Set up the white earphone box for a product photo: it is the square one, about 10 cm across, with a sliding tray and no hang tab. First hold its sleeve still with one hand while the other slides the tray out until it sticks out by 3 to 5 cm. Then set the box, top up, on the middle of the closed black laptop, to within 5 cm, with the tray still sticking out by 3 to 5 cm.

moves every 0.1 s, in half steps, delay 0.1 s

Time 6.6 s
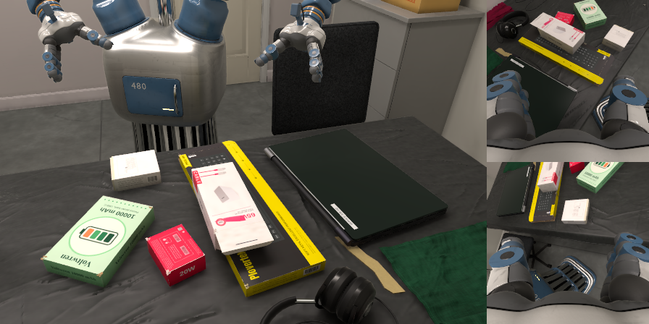C534 R405579477556565448418538458114t500428616i515570617m485570617e363475540 L529579467457561433416501555115t500572616i515429617m485429617e525479532

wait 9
L496500500
R501500498495496502500t500505500i500494500m500494500 L480498494501504498500
R502502496487490502500t500511500i500488500m500488500 L461498488504508497500
R503506495481486501500t500511500i500489500m500489500 L438500480506512497500
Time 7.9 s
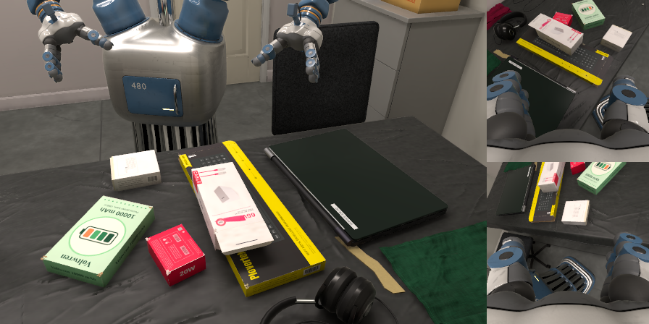C534 R405579477557564448418536455114t500431616i515567618m485567618e363475540 L526579466456562435418501557115t500572616i515429617m485429617e525479532

R506508494476482503500t500510499i500490499m500490499 L418500474506516497500
R506508492473480504500t500510499i500490499m500490499 L410500472507520495500
R506506492471478503500t500511500i500489500m500489500 L409502471506520494500
R506506492471478503500t500511499i500488498m500488498 L407506470506520494500
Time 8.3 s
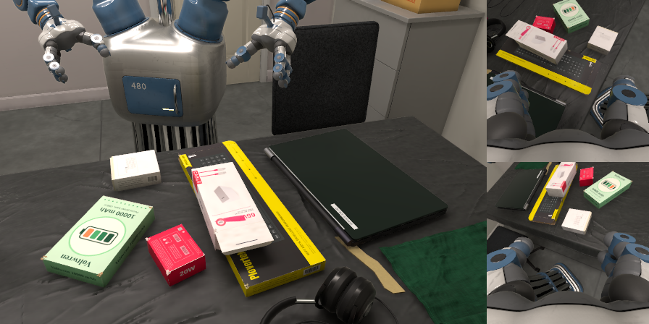C534 R406581475563555445425524438088t500444616i515554617m485554617e362479534 L508579461450566444426501567115t500572616i515429617m485429617e521478530

R506508492473480504500t500512497i500488496m500488496 L407510470507520495500
R506508489473480504500t500512495i500488494m500488494 L407512470506518494500
R507508490471478503500t500513492i500487493m500487493 L409516471506518494500
R506508492471478503500t500512494i500488495m500488495 L410522472506520494500
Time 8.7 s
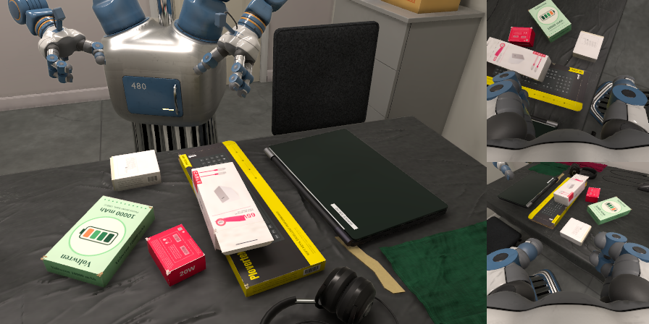C534 R407582473571545445436506423060t500457613i515540613m485540613e360484527 L487582454446571455436501577115t500572616i515429617m485429617e518479523

R506508492473480504500t500511496i500489497m500489497 L411526471506520494500
R506506492474480502500t500501499i500499499m500499499 L413534471505520491500
R506506492474478502500t500508496i500493497m500493497 L416542475505520491500
R505508491471478503500t500504500i500497500m500497500 L422550476504518493500
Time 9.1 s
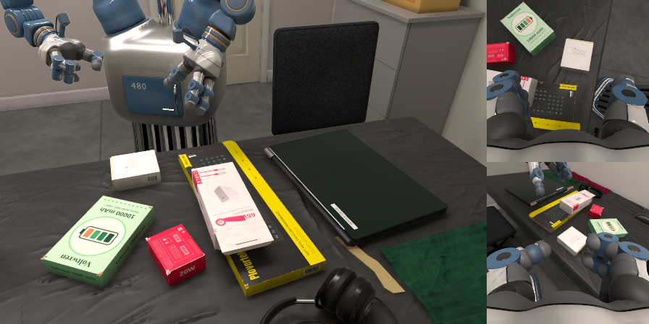C534 R409584471578535449450488414042t500467608i515531610m485531610e358490521 L468589448444576467449500586115t500572616i515429617m485429617e512483510

R506508492471480503500t500508497i500494498m500494498 L431558476504518493500
R506506492473480504500t500500501i500499501m500499501 L441568482504518493500
R506506492475480505500t500503499i500497499m500497499 L453572486504518493500
R506506494480484503500t500499501i500500501m500500501 L469562490501514494500
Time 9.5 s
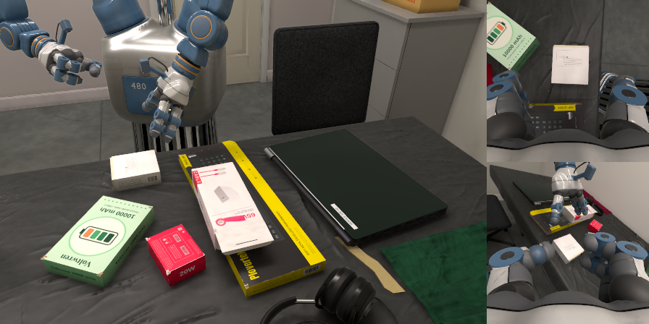C534 R410586469585527456465468412032t500472607i515527609m485527609e356496515 L453603443444580478462500593115t500572616i515429617m485429617e503493495

R505504496486490501500 L484546496500510496500
R503500499491494500500i500501501m500501501 L496524500
hold
L500498500500500500500
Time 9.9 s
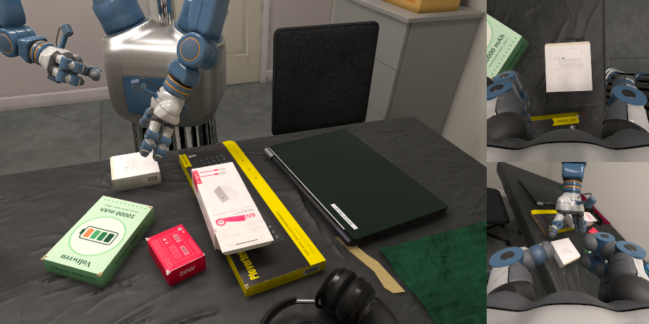C534 R411587468588524460471459413032t500472607i515527609m485527609e356500513 L450612442445582482468500595115t500572616i515429617m485429617e498501488

hold
hold
hold
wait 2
L492514498501500498500
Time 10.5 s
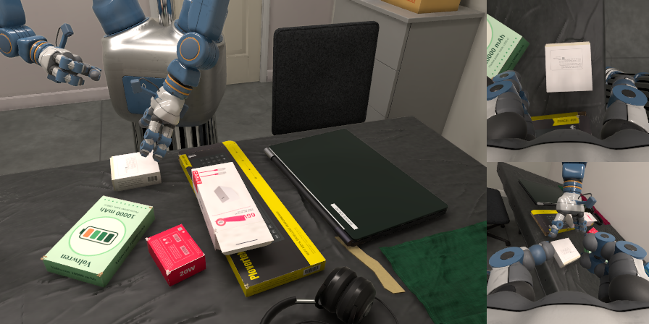C534 R411587469588524460471459413033t500472607i515527609m485527609e356500513 L449612442445582482468500595115t500572616i515429617m485429617e498501488

L482530495501500494500
L474546493503500490500
L471556491504500488500
L476556494
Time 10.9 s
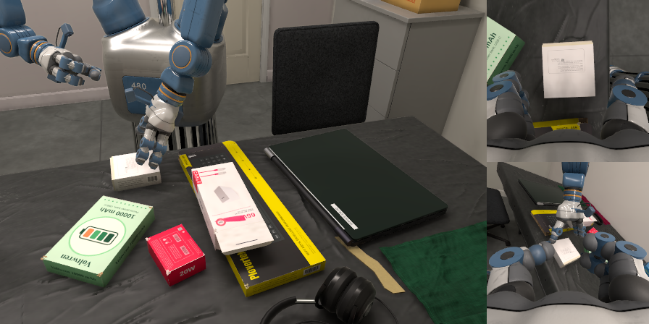C534 R411587469588524460471459413033t500472607i515527609m485527609e356500513 L446618441449584483468500595115t500572616i515429617m485429617e494505484

L486546497500500496500
L496536498
L496526498
L499516502
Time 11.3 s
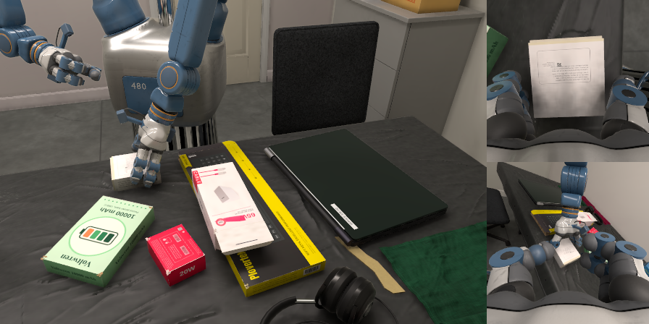C534 R411587469588524460471459413033t500472607i515527609m485527609e356500513 L442628440452586484469500595115t500572616i515429617m485429617e490514479

hold
hold
Lt500498500i500503500m500503500
Lt500495500i500505500m500505500
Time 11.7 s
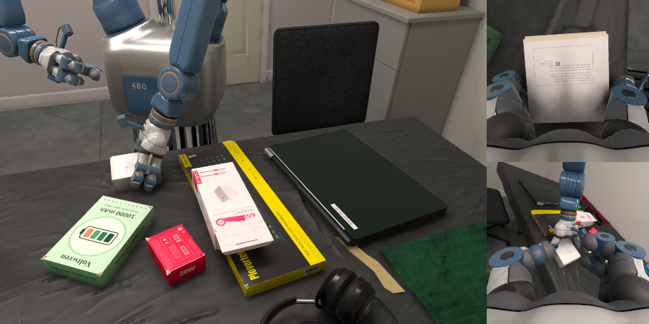C534 R411587469588524460471459413033t500472607i515527609m485527609e356500513 L442631440452586484469500595115t500572616i515429617m485429617e490516479

Lt500495500i500505500m500505500
Lt500495500i500504500m500504500
Lt500495500i500504500m500504500
Lt500495500i500504500m500504500
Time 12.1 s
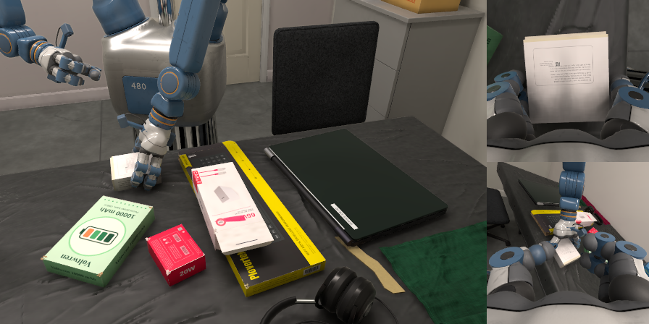C534 R411587469588524460471459413033t500472607i515527609m485527609e356500513 L442631440452586484469500595109t500567616i515435618m485435618e490516479

Lt500496500i500504500m500504500
Lt500496500i500504500m500504500
Lt500496500i500504500m500504500
Lt500501500i500504500m500499500
Lt500497500i500501500m500501500
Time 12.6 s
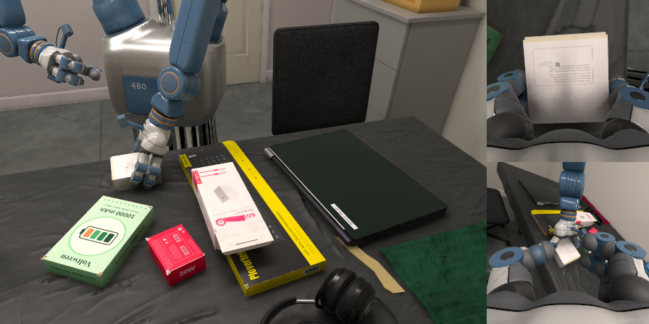C534 R411587469588524460471459413033t500472607i515527609m485527609e356500513 L442631440452586484469500595098t500561616i515441618m485440618e490516479

Lt500490501i500506501m500507501
Lt500482502i500511502m500513502
Lt500483502i500514502m500514502
Lt500483501i500516501m500516501
hold
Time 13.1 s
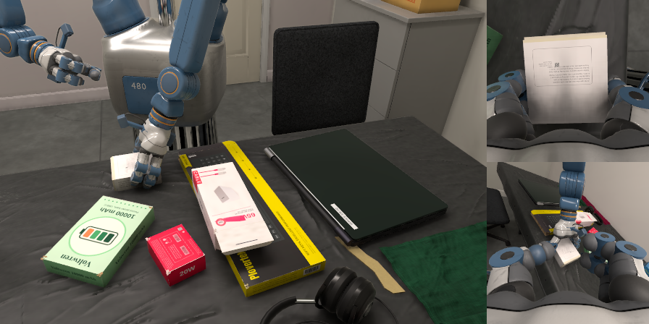C534 R411587469588524460471459413033t500472607i515527609m485527609e356500513 L442631440452586484469500595092t500557617i515442618m485442618e490516479

hold
R507502495495496502500 L500490500
R516504488487490502500 L502478501
R524506481481486501500 L504468502
R529510475476482503500 L506462501500502500500
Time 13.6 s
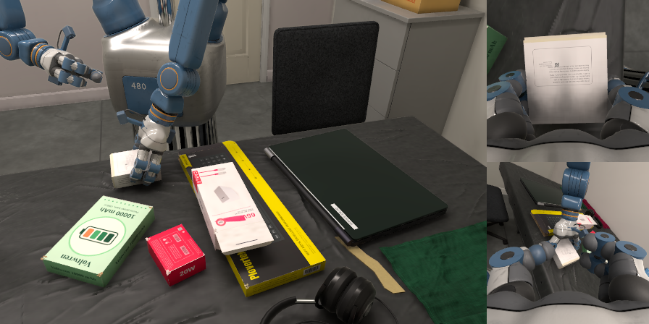C534 R413587467590523463476453415033t500472607i515527609m485527609e356501511 L442627440452586484469500595092t500556617i515442618m485442618e490514479

R532510474473480504500 L512454502e487458520
R535510473473480504500 L520448504499504502500e492454523
R534510475473480504500 L528448508501506503500e505458525
R537510474473480504500 L533450506501506503500e512464525
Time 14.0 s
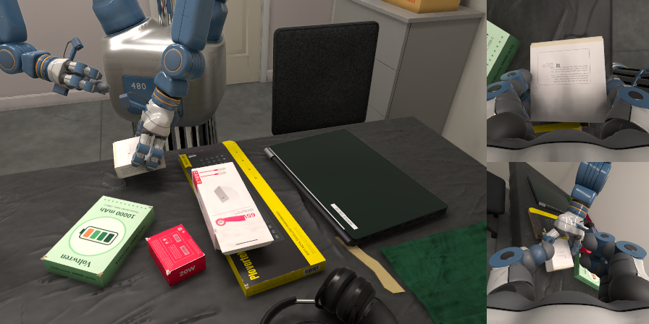C534 R420590460594518473490437423033t500472607i515527609m485527609e360508505 L446617440451586485471500596089t500556617i516447618m483442618e488505484

R537510474473480504500 L539456507499506502500t500483499i499506500m504518500
R536508476473480504500 L544460508499508502500
R536508479471480503500 L547466509501508503500
R538508480471480503500 L549470510501506503500t500484500i498506500m505519501
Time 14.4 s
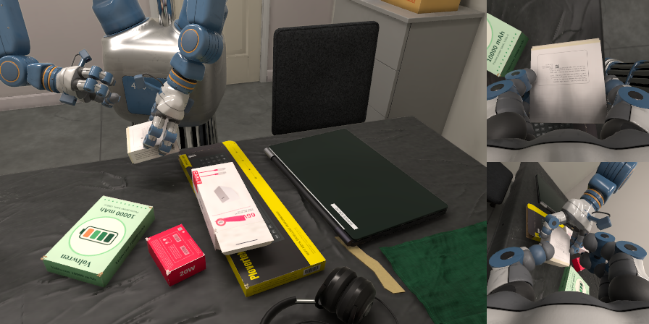C534 R428592455597516485503422438033t500472607i515527609m485527609e364514499 L455608442449585487476500597087t500555617i516450619m482441617e492497489

R536510479473480504500 L552472512499506502500
R538508480473478504500 L552474512499506502500
R540508481473478504500 L553478511499506502500t500485500i497506500m506519501
R541508483473480504500e540522481 L556482510499506502500
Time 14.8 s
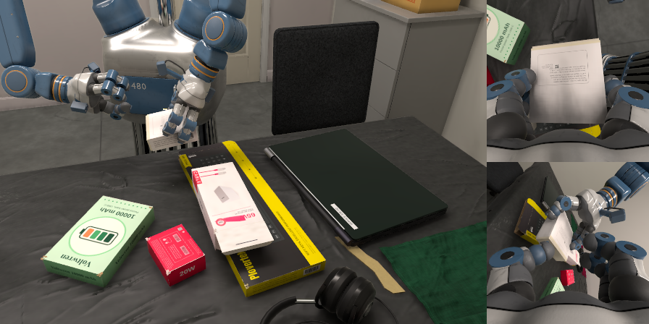C534 R437594450599517498514410458033t500472607i515527609m485527609e370521494 L466602444447584489480500598087t500555617i516450619m482441617e498493494

R543508484473480504500 L555482511501506503500
R542508486473480504500 L553484511501506503500
R542506489473480504500 L547488509499506502500i496506500m507519501
R544506490471480503500 L541490508499506502500
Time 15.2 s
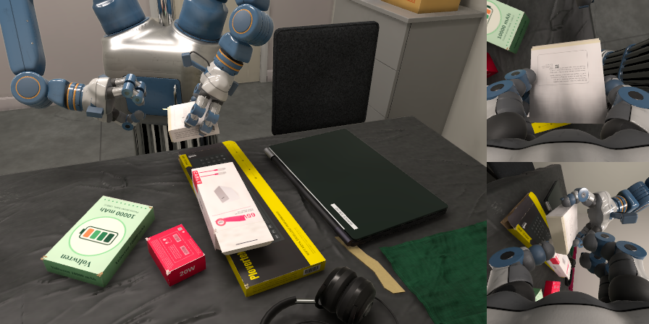C534 R446596446597520509522404480033t500472607i515527609m485527609e379526490 L479598446445583492485500599087t500555616i516450619m483441617e504491497

R547506493473480504500 L532492508
R548506494476482503500 L522496505500502500500
R550504500483488502500 L512498504m508520501
R545502501493496501500 L504498502
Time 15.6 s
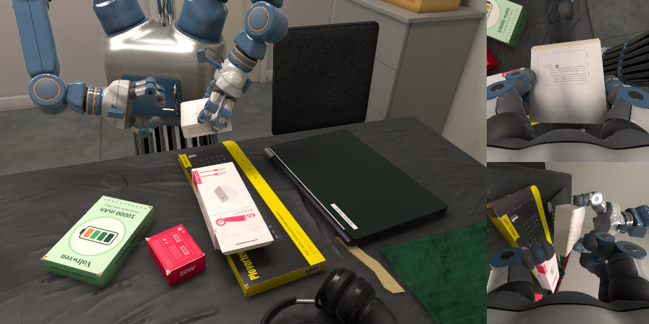C534 R457598444595525519525403502033t500472607i515527609m485527609e387530488 L485597448444583493488500599087t500555616i516450619m483441617e507491499

R528500504
R508500502
Li495506500m508520501
hold
hold
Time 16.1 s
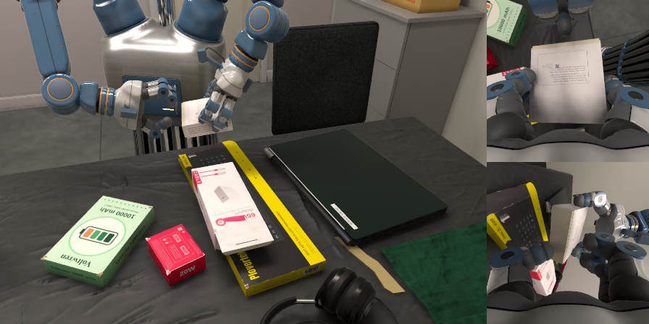C534 R462598445595526520525403504033t500472607i515527609m485527609e391531487 L485597448444583493488500599087t500555616i516450619m483441617e508491499

R478498499
R454496498 L497500501i494506499m509520500
R427494501e468488505 L479500498499498502500
R407494509e459482510 L458502493496496503500
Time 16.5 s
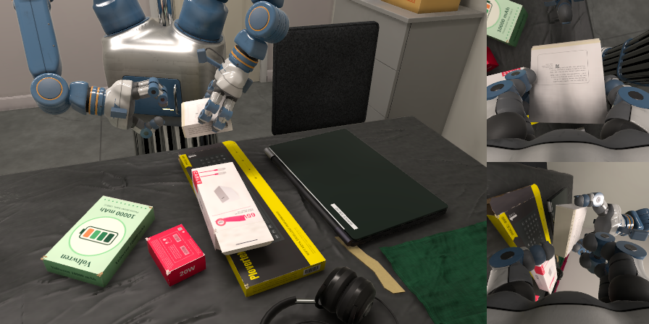C534 R455597444595526519525403504033t500472607i515527609m485527609e388531488 L484597448444583493487500599087t500555616i516450618m484441617e507491499

R397492519 L439506490494492503500
R395492530497498501500 L423510488493490505500
R401492540 L415516486492490507500e483510482
R413494544 L416524487492490507500
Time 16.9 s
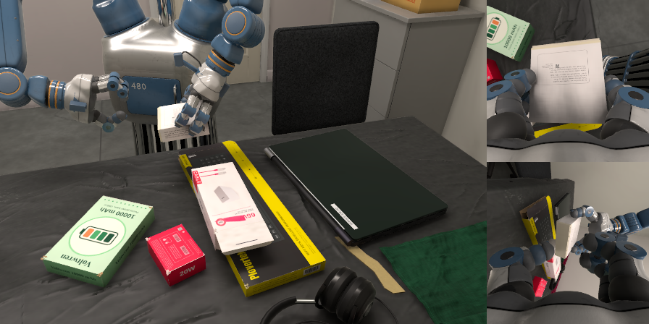C534 R432596449595526519526404505033t500472607i515527609m485527609e376526491 L469599445442580486481504598087t500555616i516450618m484441617e505492497

R434496539 L420532489492488507500i493506500m510520500
R453498532 L424540489493488505500
R477498517 L431552488492490507500
L440562488492490507500e545586463
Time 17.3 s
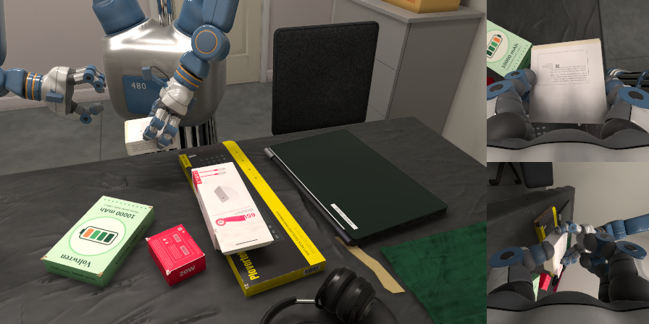C534 R419595457594526519526404505033t500472607i515527609m485527609e367521495 L451607442440577476473509596087t500555616i516450618m484441617e504498491

L456570492495492504500e533590463
R502498501 L470572497496494503500e495572463
L481560497e473548470
L492546498
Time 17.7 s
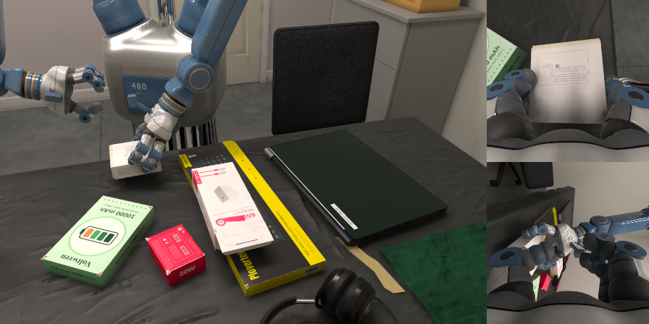C534 R419595457594526520526404506033t500472607i515527609m485527609e366520495 L442623441439574471468511594087t500555616i516450618m484441617e508516483

L500532500i492506500m511520500
L502522501
L500510500
hold
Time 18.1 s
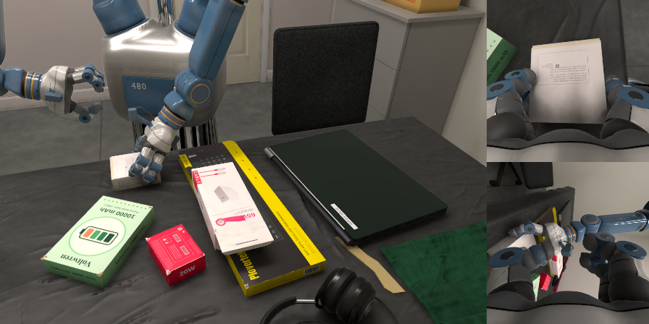C534 R419595457594526520526404506033t500472607i515527609m485527609e366520495 L442629441439574470467511594087t500555616i516450618m484441617e504521479

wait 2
Lt500492500i498503500m504511501
Lt500499500i500501500m500501500
L500500500t500501500i500499500m500499500
Lt500501500i499498500m500499500
Lt500502500i499497500m501499500
Lt500502500i499496500m501498500
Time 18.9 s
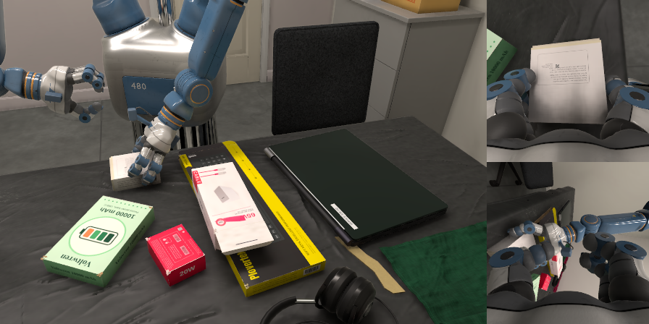C534 R419595457594526520526404506033t500472607i515527609m485527609e366521495 L442629441439574470467511594091t500557616i516449618m484438617e504522479

Lt500509500i499485499m501494501
Lt500512500i499479498m501490500
Li498479497m501491500
hold
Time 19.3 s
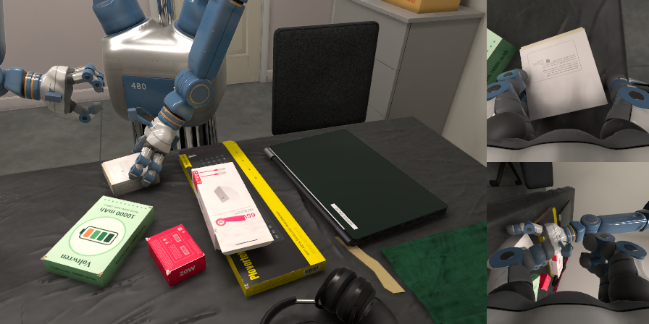C534 R419595457594526520526404505033t500472607i515527609m485527609e366521495 L442630441439574470467511594112t500567616i516435618m485430617e504521479

Li499499500m500500501
Li500504501m500503501
Li500505501m499504501
hold
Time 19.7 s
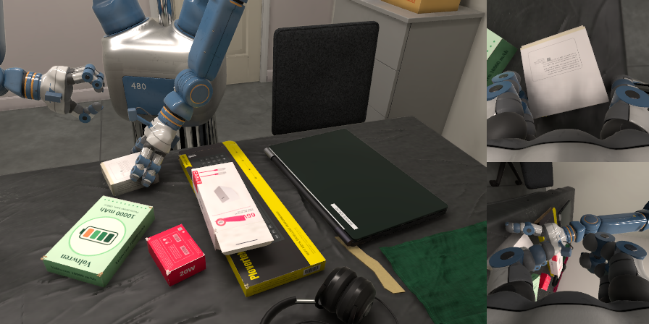C534 R419595457594526520526404506033t500472607i515527609m485527609e366521495 L442630441439574470467511594115t500570616i515430617m485428617e504521479

hold
L500498500
L501498498m500501500
L502498496
L501500498505500496500
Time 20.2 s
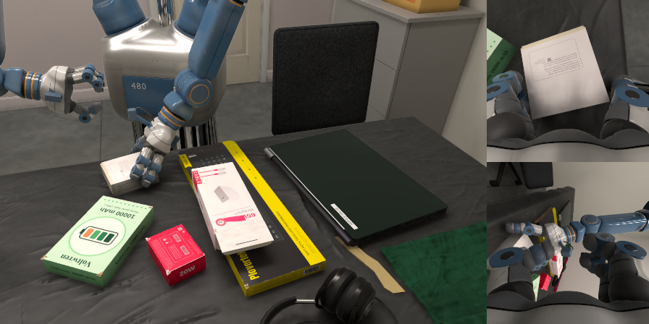C534 R419595457594526520526404506033t500472607i515527609m485527609e366521495 L442629440439574470467511594115t500570616i515431617m484431617e504522479

L500504500513500484500
L497506501518500475500
L499504497517498473500
L506500494516498475500
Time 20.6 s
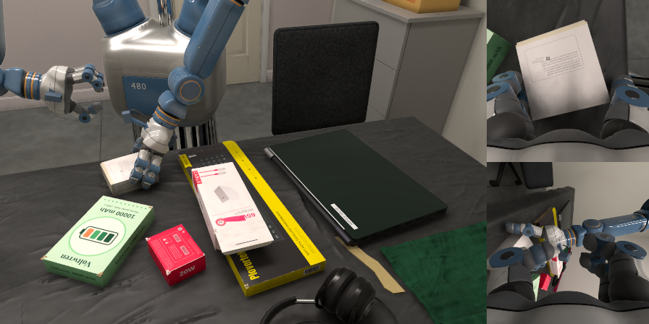C534 R418595457594526520526404506033t500472607i515527609m485527609e366521495 L441630440448582477469507595115t500570616i515431617m484432618e508524480

L500502500519500474500
L497502501515500481500
L499500502507500490500
hold
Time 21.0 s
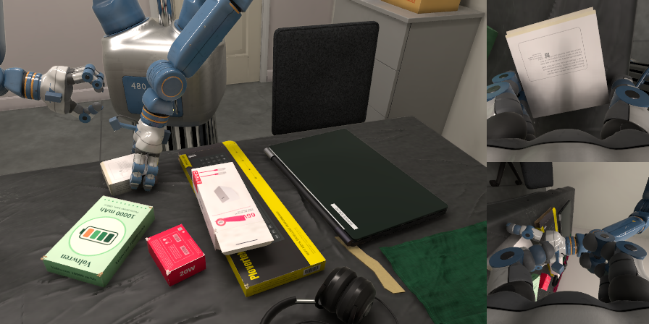C534 R418595457594526520526404505033t500472607i515527609m485527609e366521495 L441631439463592487468501595115t500570616i515431617m484432618e509529479

hold
L500500500
hold
hold
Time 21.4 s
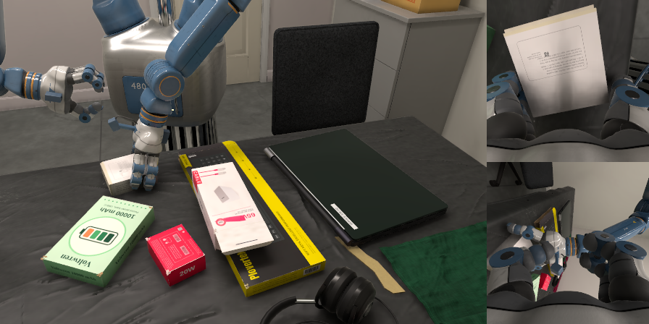C534 R418595457594526520526404505033t500472607i515527609m485527609e366521495 L442631439465593488468500595115t500570616i515431617m484432618e508529479

L493498496500490500500
L487498491502480501500
L483498489501478503500e473488495
L485498490499478502500e473490495
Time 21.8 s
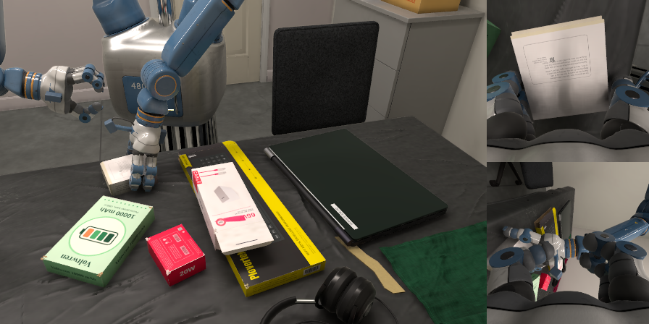C534 R418595457594526520526404506033t500472607i515527609m485527609e366521495 L440631438466593485459500591115t500570616i515431617m484432618e505527478

L492498494e481492497
L498498499500496500500e494496499
hold
Lt500497500i500504501m500502500
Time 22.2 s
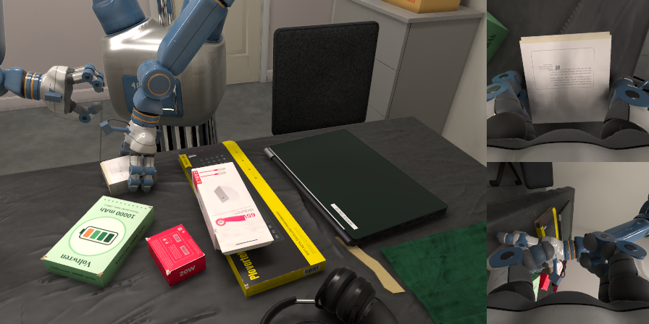C534 R419595457594526520526404505033t500472607i515527609m485527609e366520495 L438630437466592482452500588115t500570616i515431617m484432618e502526477

Lt500495500i500506501m500505500
hold
Lt500496500i500505500m500504500
Lt500496500i500504500m500504500
Lt500496500i500504500m500504500
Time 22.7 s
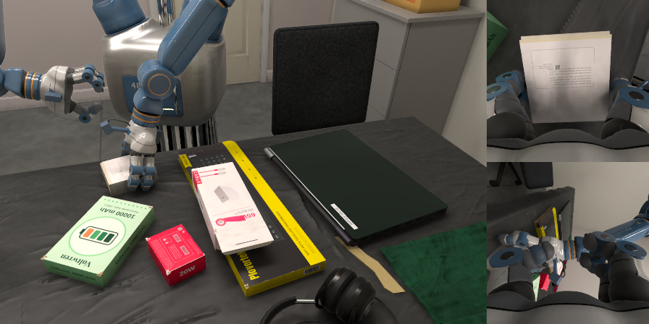C534 R419595457594526520526404505033t500472607i515527609m485527609e366520495 L438631437466592482452499588104t500564616i515438618m484438618e502526477

Lt500496500i500504500m500504500
Lt500496500i500504500m500504500
Lt500501500i500499500m500499500
Lt500495501i500504501m500504501
Lt500488502i500509501m500509501
Lt500482501i500514501m500514501
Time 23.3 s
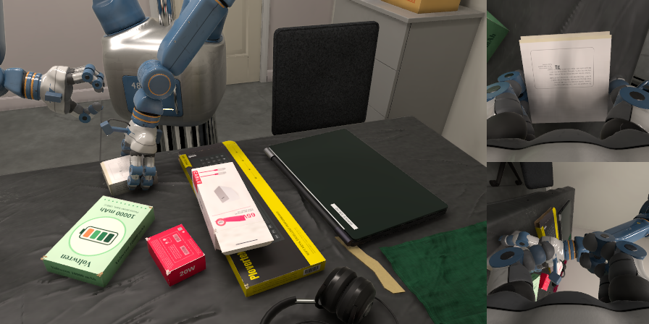C534 R419595457594526520526404505033t500472607i515527609m485527609e366520495 L438631437466592482452500588098t500561616i515441618m484441618e502526477

Lt500484501
Lt500484501i500515501m500515501
hold
hold
L502480501
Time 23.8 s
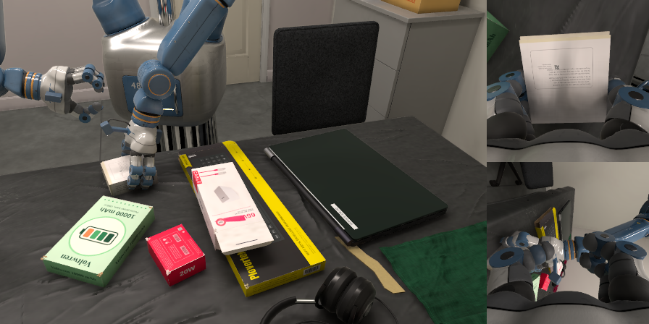C534 R419595457594526520526404505033t500472607i515527609m485527609e366520495 L438631437466592482452500588092t500557617i515442618m484442618e502526477

R502500501 L505456503500502500500
R509500496 L518436505500506500500
R520500488 L532424508499510502500
R531500480 L550424513498516504500
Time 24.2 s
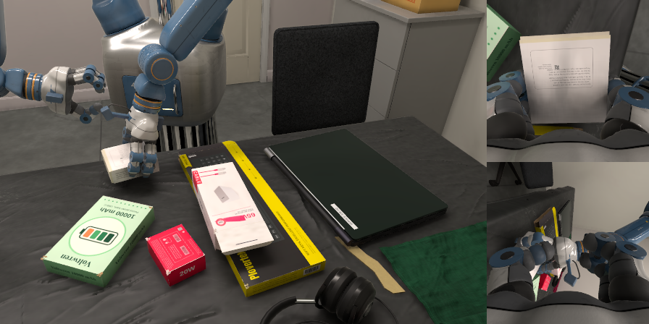C534 R420595456594526520526404505033t500472607i515527609m485527609e367521495 L441620437466592483455500589092t500557617i515442618m484442618e506521480

R540502476e531514485 L564430516500520504500
R549504472 L574442519501520503500
R556502471 L582452521501518503500
R559502475 L586460521500518504500
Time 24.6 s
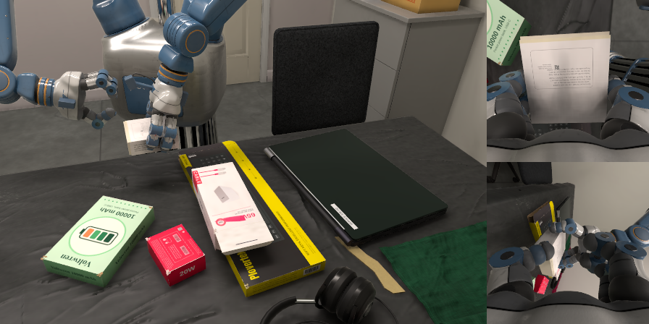C534 R430596451594526520526404505033t500472607i515527609m485527609e373524492 L456606441462592488468499595092t500557617i515442618m484442618e523515490

R561502479501500498500 L588466522498520504500
R563502480 L588474522498520504500
R563504484 L584480520500518504500
R564504491502502501500 L568486516501514503500
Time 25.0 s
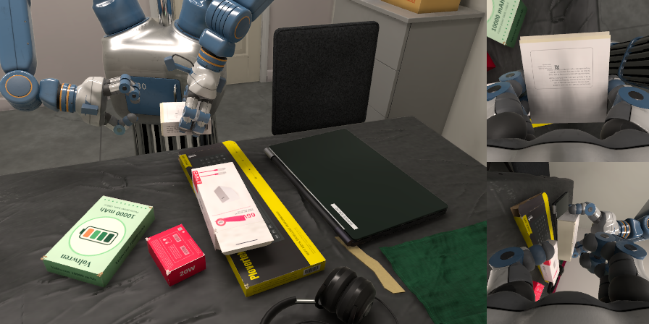C534 R443597445595526520525403505033t500472607i515527609m485527609e380528489 L475599446458590492482500598092t500557617i515442618m484442618e539515504

R565504494e540506494 L548490512499510502500e522500527
R556504496e537506495 L524494506
R549502501
R538502505
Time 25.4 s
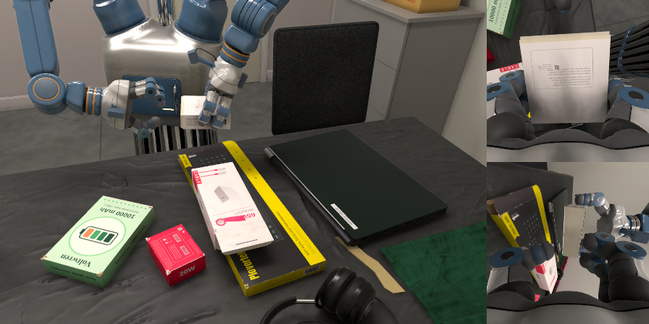C534 R457598444595526520525403504033t500472607i515527609m485527609e388531488 L484597448456590494488500599092t500557617i515442618m484442618e545516511

R528500504
R514498503
hold
hold
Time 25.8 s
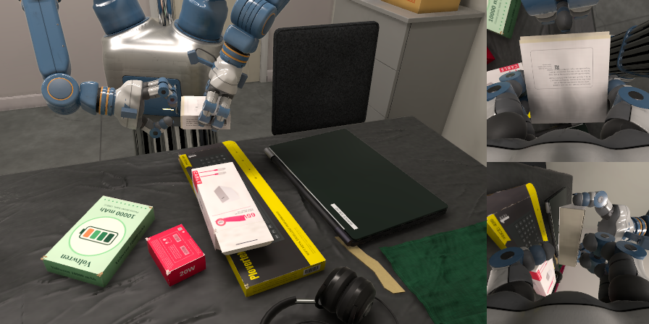C534 R462598445595526520525403504033t500472607i515527609m485527609e391531487 L484597448456590495488500599092t500557617i515442618m484442618e545516510

R498500499
R500500500
R508500502
R520500501499500497500
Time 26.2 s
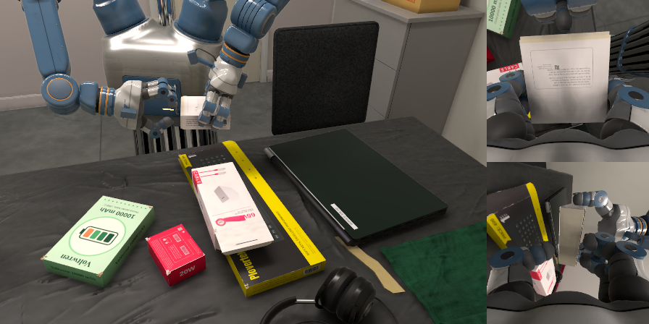C534 R462598445595526520525403504033t500472607i515527609m485527609e391531487 L484597448456590495488500599092t500557617i515442618m484442618e545516510

R526502503500500496500
R523502503500502496500
R517500502
hold
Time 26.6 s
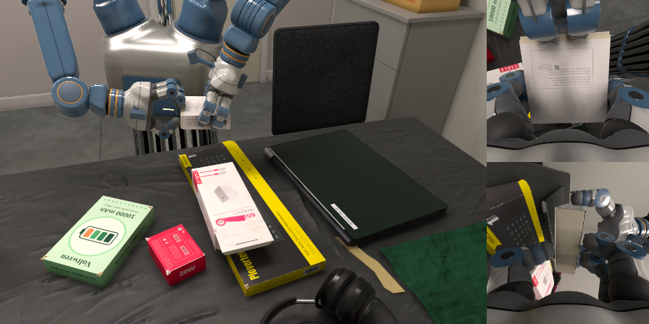C534 R467598445595523519523403504033t500472607i515527609m485527609e393533487 L484597448456590495488500599092t500557617i515442618m484442618e545516510

hold
Rt500502500i500497500m500497500
Rt500504500i500495500m500495500
Rt500504500i500495500m500495500
Rt500504501i500495500m500495500
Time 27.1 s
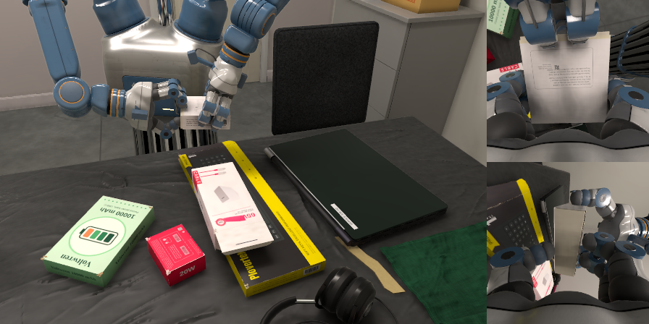C534 R467598445595523519523403504030t500473607i515525610m485525610e393533487 L484597448456590495488500599092t500557617i515442618m484442618e545516510

Rt500500501i500499500m500499500
Rt500502498i500498498m500498498
Ri500498498
Rt500504498i500496499m500497499
Rm500497499
hold
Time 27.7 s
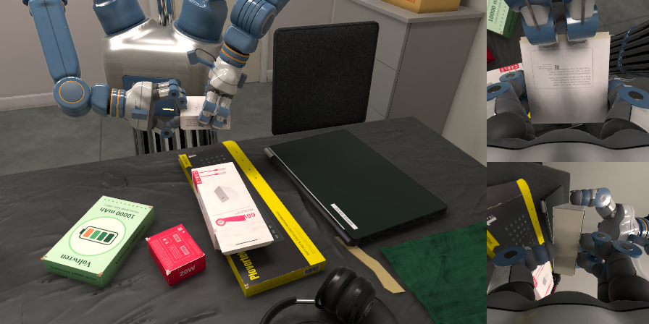C534 R467598445595523519523403504025t500475607i515523609m485523609e393533487 L484597448456590495488500599092t500557617i514442618m484442618e545516510

Ri500497498
hold
Ri500497498m500497499
Li502515501m501515501
Rt500504498i500496498m500496498
hold
Ri500495498m500495498
Rt500505497m500495497
R497498501i500495497
R496498500t500506497i500494497m500494497
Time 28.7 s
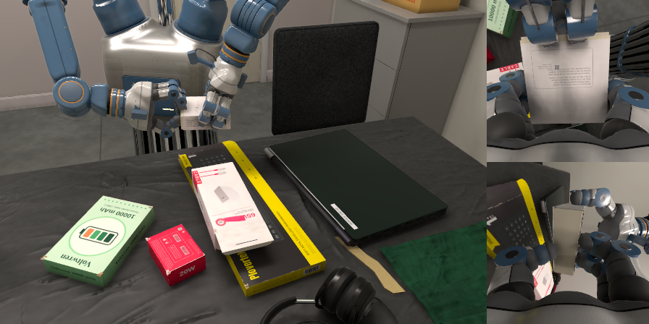C534 R467598445595523519523403504023t500476607i515522610m485522610e393533487 L484597448456590495488500599092t500557617i515442618m484442618e545516510

R496500500
R494500499
R493500501t500507496i500493496m500493496
R491500500
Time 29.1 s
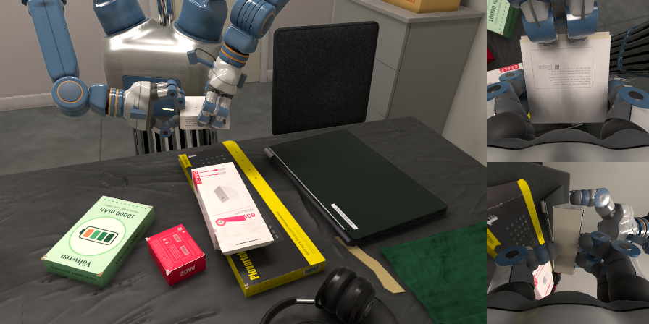C534 R466598445595523519523403504023t500476608i515522610m485522610e393533487 L484597448456590495488500599092t500557617i515442618m485442618e545516510

R491500500t500508495i500493496m500492496
R491500500t500508495i500492496
R491500500m500492496
R489500499t500508495i500493496m500491495 Li499515501
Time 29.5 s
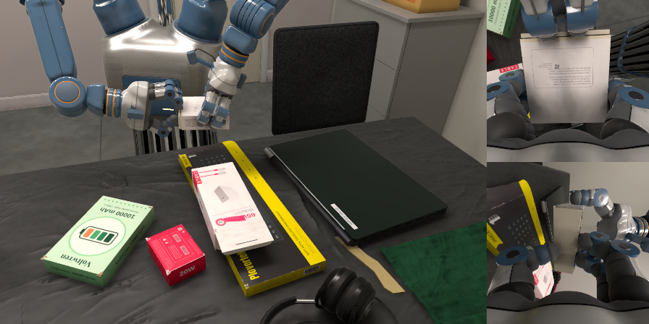C534 R465598445595523519523403504020t500478607i515520609m485522610e392533487 L484597448456590495488500599092t500557617i516442618m485442618e545516510

R488500498t500509495m500490494
R485500499t500509494i500492495m500493496 L502498501
R482498499t500510494i500492496
R479498498
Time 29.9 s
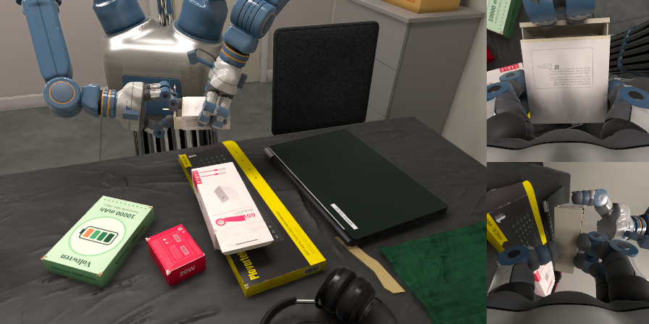C534 R462598444595523519523403504018t500478607i515519608m485518608e391533487 L484597448456590494488500599092t500557617i515442618m485442618e545516510

R476498498 L499498502502500501500
R479498498
R485498499
L502498501
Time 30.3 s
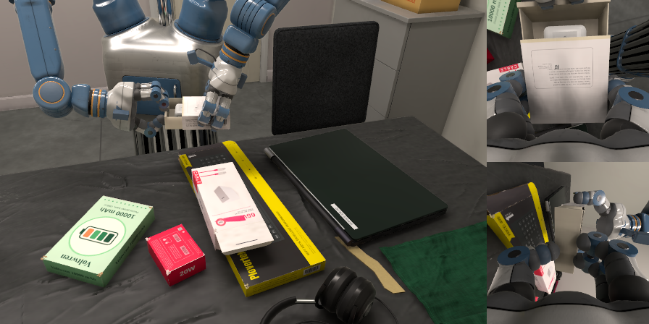C534 R458598444595523519523403504018t500478608i515519609m485518609e388532487 L484597448456590495488500599092t500557617i515442618m485442618e545516510

R497500501498500499500
R500500500
Rt500511493i500491495
Rt500508494i500493496m500495497
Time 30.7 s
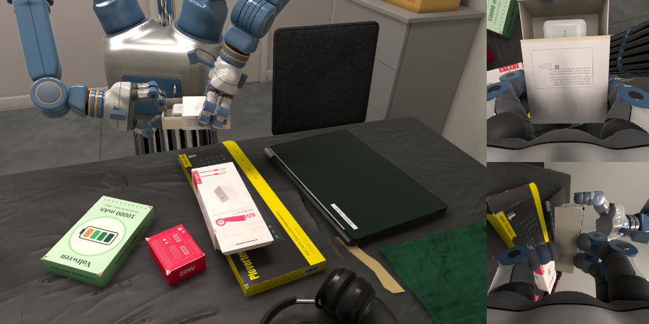C534 R457598444595523519523403504017t500478608i515519609m485518609e387533487 L484597448456590495488500599092t500557617i515442618m485442618e545516510

Rt500503498i500498499m500498499
Rt500499500i500501500m500501500
Rt500498500
Rt500497500i500503500m500503500
Rt500497500i500503500m500503500
Rt500494500i500507500m500508500
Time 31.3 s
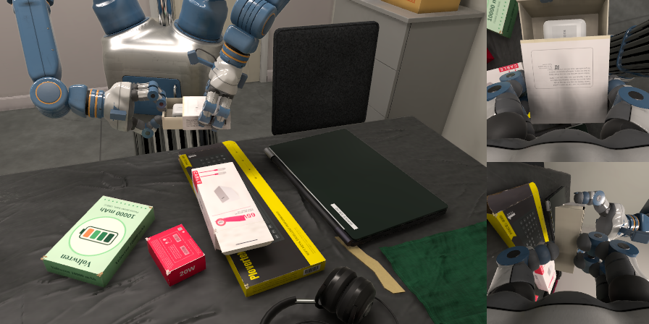C534 R457598444595523519522403504020t500477608i515520609m485519609e387533487 L484597448456590495488499599092t500557617i515442618m484442618e545516510

Rt500492500i500509500m500510500
hold
Rt500496500m500506501
hold
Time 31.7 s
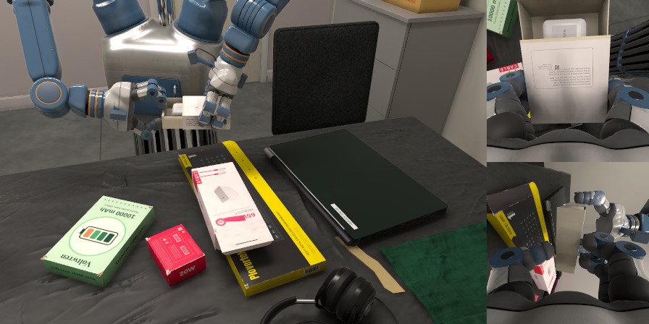C534 R457598444595523519522403504034t500470608i515527609m485527609e387533487 L484597448456590495488499599092t500557617i515442618m484442618e545516510

hold
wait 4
R497498501 L504498502
R482498499 L522496501500496500500
R465498497e491500500 L544492499500490500500
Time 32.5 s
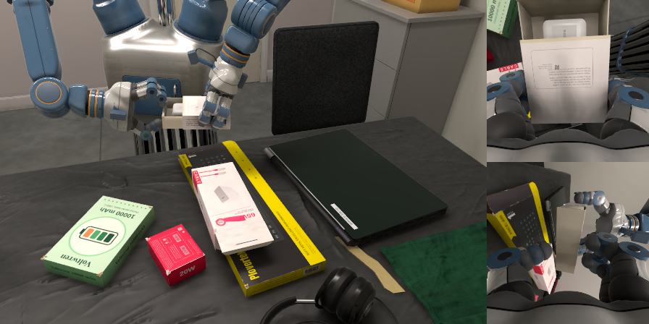C534 R457598444595523519522403504039t500469608i515530609m485530610e387533487 L484597448456590495488499599092t500557617i515442618m484442618e545516510

R454498496 L569486498500480500500
R451496494 L589482495501472498500
R453496495 L597480493499468497500e525494550
R461498497 L598482491499466497500
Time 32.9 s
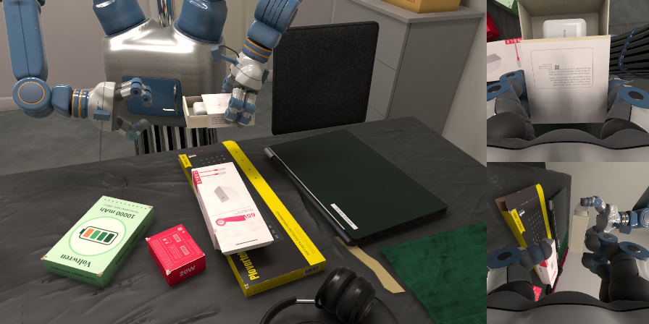C534 R447597443595523519522403504039t500469608i515530609m485530610e384532488 L499594447458590489474499596092t500557617i515442618m484442618e549514518

R478500499 L601486489500464500500
L600488488500464500500
L600496488501464498500
L601502486501464498500
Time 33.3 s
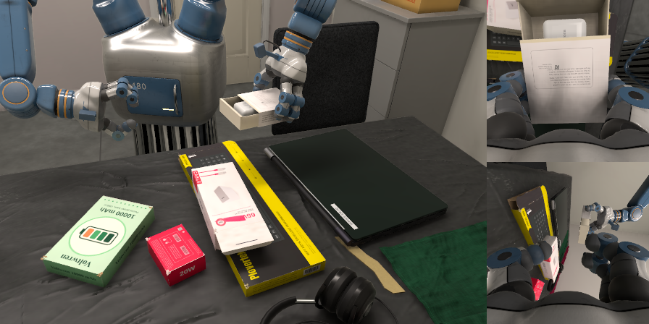C534 R442597442595523519523403504039t500469608i515530609m485530610e381533488 L521591444463590478449499586092t500557617i515442618m484442618e553513527

L600512488501464498500
L598520487501466498500
L595530488499466497500
L590542489499464497500e507524495
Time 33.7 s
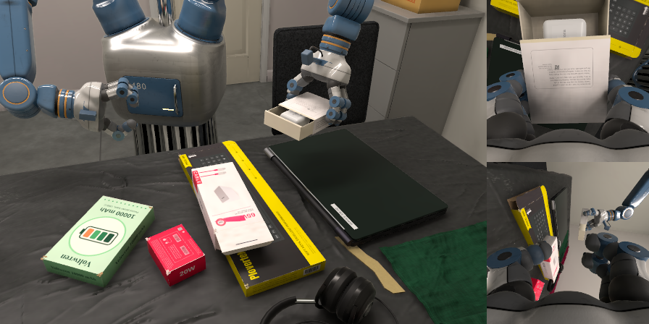C534 R442597442595523519523403504039t500469608i515530609m485530610e381533488 L543594441471591470427499569092t500557617i515442618m484442618e555517530

L580558491499464497500e507530488
L567570490501466498500
L548580494501470498500
L531584496498474499500
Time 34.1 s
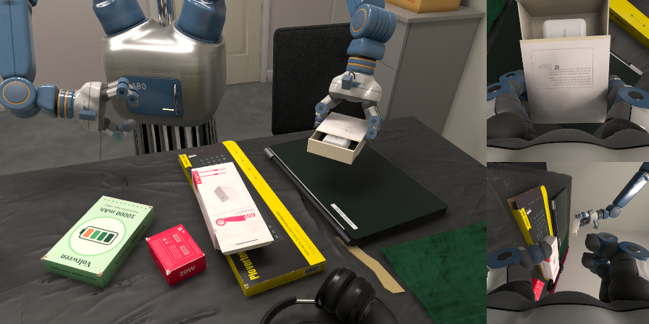C534 R442597442595523519523403504039t500469608i515530609m485530610e381533488 L561606439481591464412500547092t500557617i515442618m484442618e557524527

L514572499498484499500
L504554500
L500536500
L499524502
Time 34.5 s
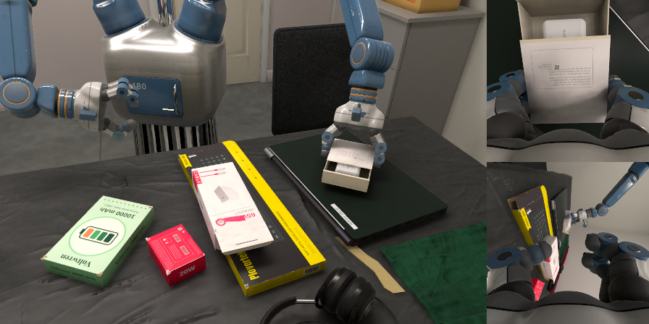C534 R442597442595523519523403504039t500469608i515530609m485530610e381533488 L566622438486591462406500535092t500557617i515442618m484442618e558534524

L499510502
Lt500486500i501515500m500516501
hold
hold
L498502499500500500500
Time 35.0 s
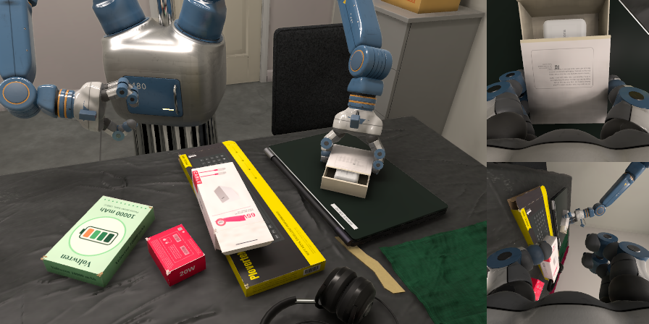C534 R442597442595523519522403504039t500469608i515530609m485530610e381533488 L566625438486591462406501535092t500557616i515443618m485442618e558536524

L498504499
L500508500
L500512500
L500500500
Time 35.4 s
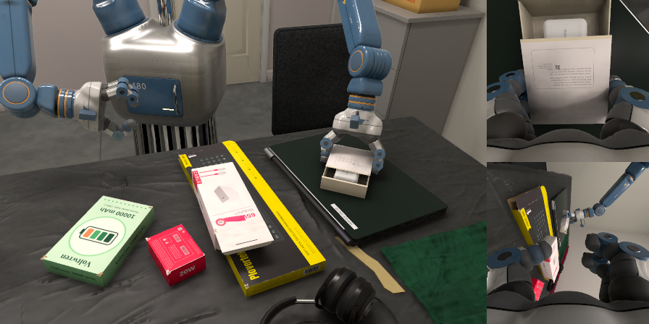C534 R442597442595523519522403504039t500469608i515530609m485530610e381533488 L566625438487592462406501535092t500557616i515443618m485443618e558536524

hold
hold
hold
hold
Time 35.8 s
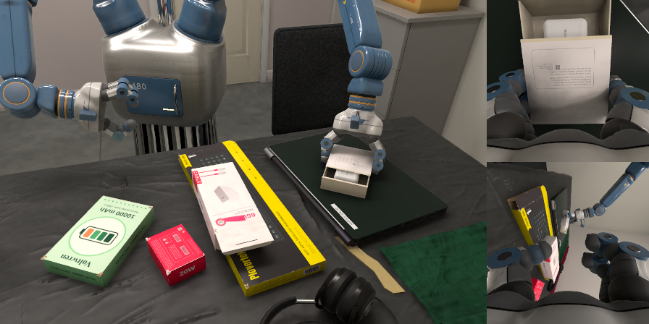C534 R442597442595523519522403504039t500469608i515530609m485530610e381533488 L566625438487592462406501535092t500557616i515443618m485443618e558536524

hold
Lt500490501i500510501m499510501
L499498502t500497501i500503501m500503501
Lt500501500i500499500m500499500
Lt500501500i500499500m500499500
Lt500501500i500499500m500499500
Lt500502500i500498500m500498500
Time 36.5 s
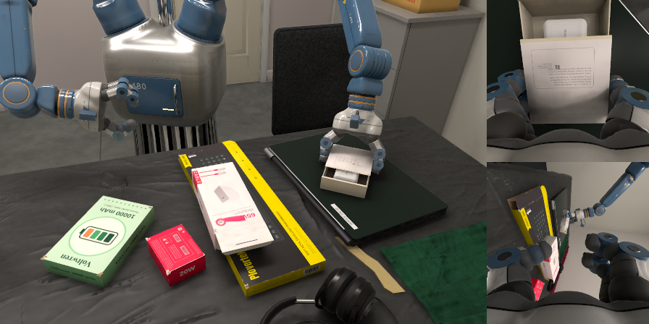C534 R442597442595523519522403504039t500469608i515530609m485530610e381533488 L566625438486592462406501535097t500560615i515440618m485440617e558536524

Lt500507500i500494500m500494500
L500496500t500511500i500489499m500489499
L501480503i500492500m500490500
L502460508497500501500m500495500
L507440520489500503500t500501500m500501500
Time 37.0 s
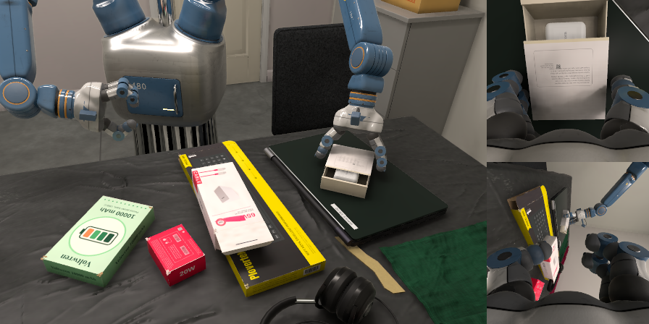C534 R442597442595523519522403504039t500469608i515530609m485530610e381533488 L566622439486591462406501535115t500570616i515431617m485429617e559534524

L514426533480500507500
L517426545475502512500m500501500
L518434551473502513500
L517450543476500510500
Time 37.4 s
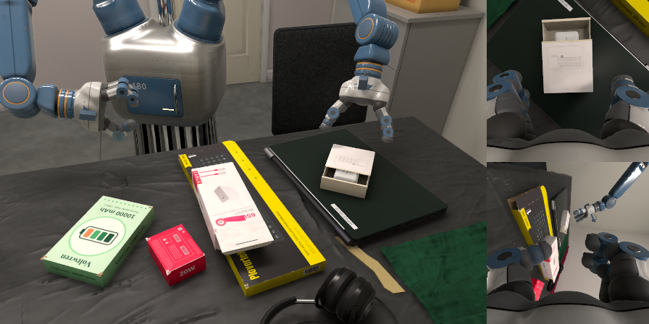C534 R442597442595523519522403504039t500469608i515530609m485530610e381533488 L569607447481584449407500536115t500571616i515431618m485431617e562528539

L513466534483500507500e510522569
L508482518491502504500
hold
L500500500499500502500
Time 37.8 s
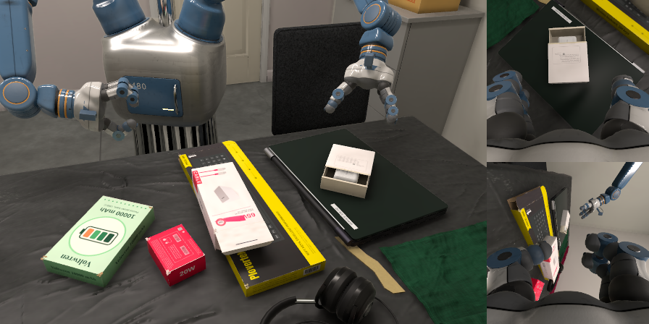C534 R442597442595523519522403504039t500469608i515530609m485530610e381533488 L571600453477577440407500536115t500570616i515431618m485430617e564531554

hold
hold
hold
hold
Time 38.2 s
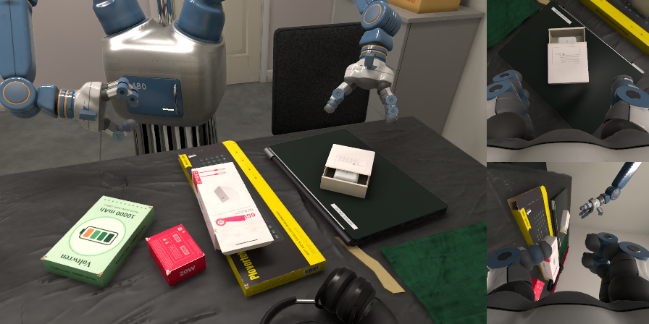C534 R442597442595523519522403504039t500469608i515530609m485530610e381533488 L571601453477576440407500536115t500570616i515431618m485431617e564531555

hold
hold
hold
hold
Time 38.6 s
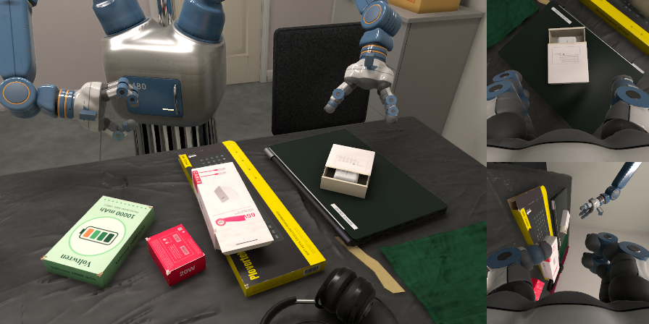C534 R442597442595523519522403504039t500469608i515530609m485530610e381533488 L571601452477576440407500536115t500570616i515431618m485431617e564531555

hold
hold
hold
hold
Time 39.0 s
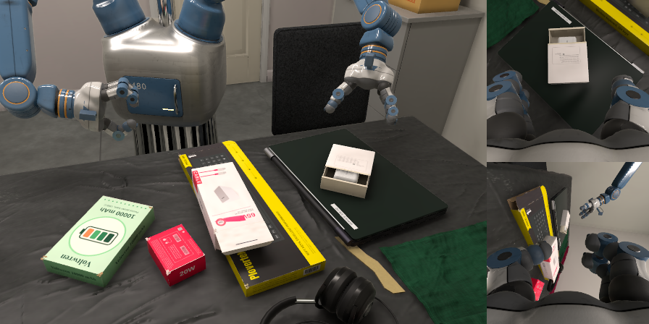C534 R442597442595523519522403504039t500469608i515530609m485530610e381533488 L571601452477576440407500536115t500570616i515431618m485431617e564531555

done
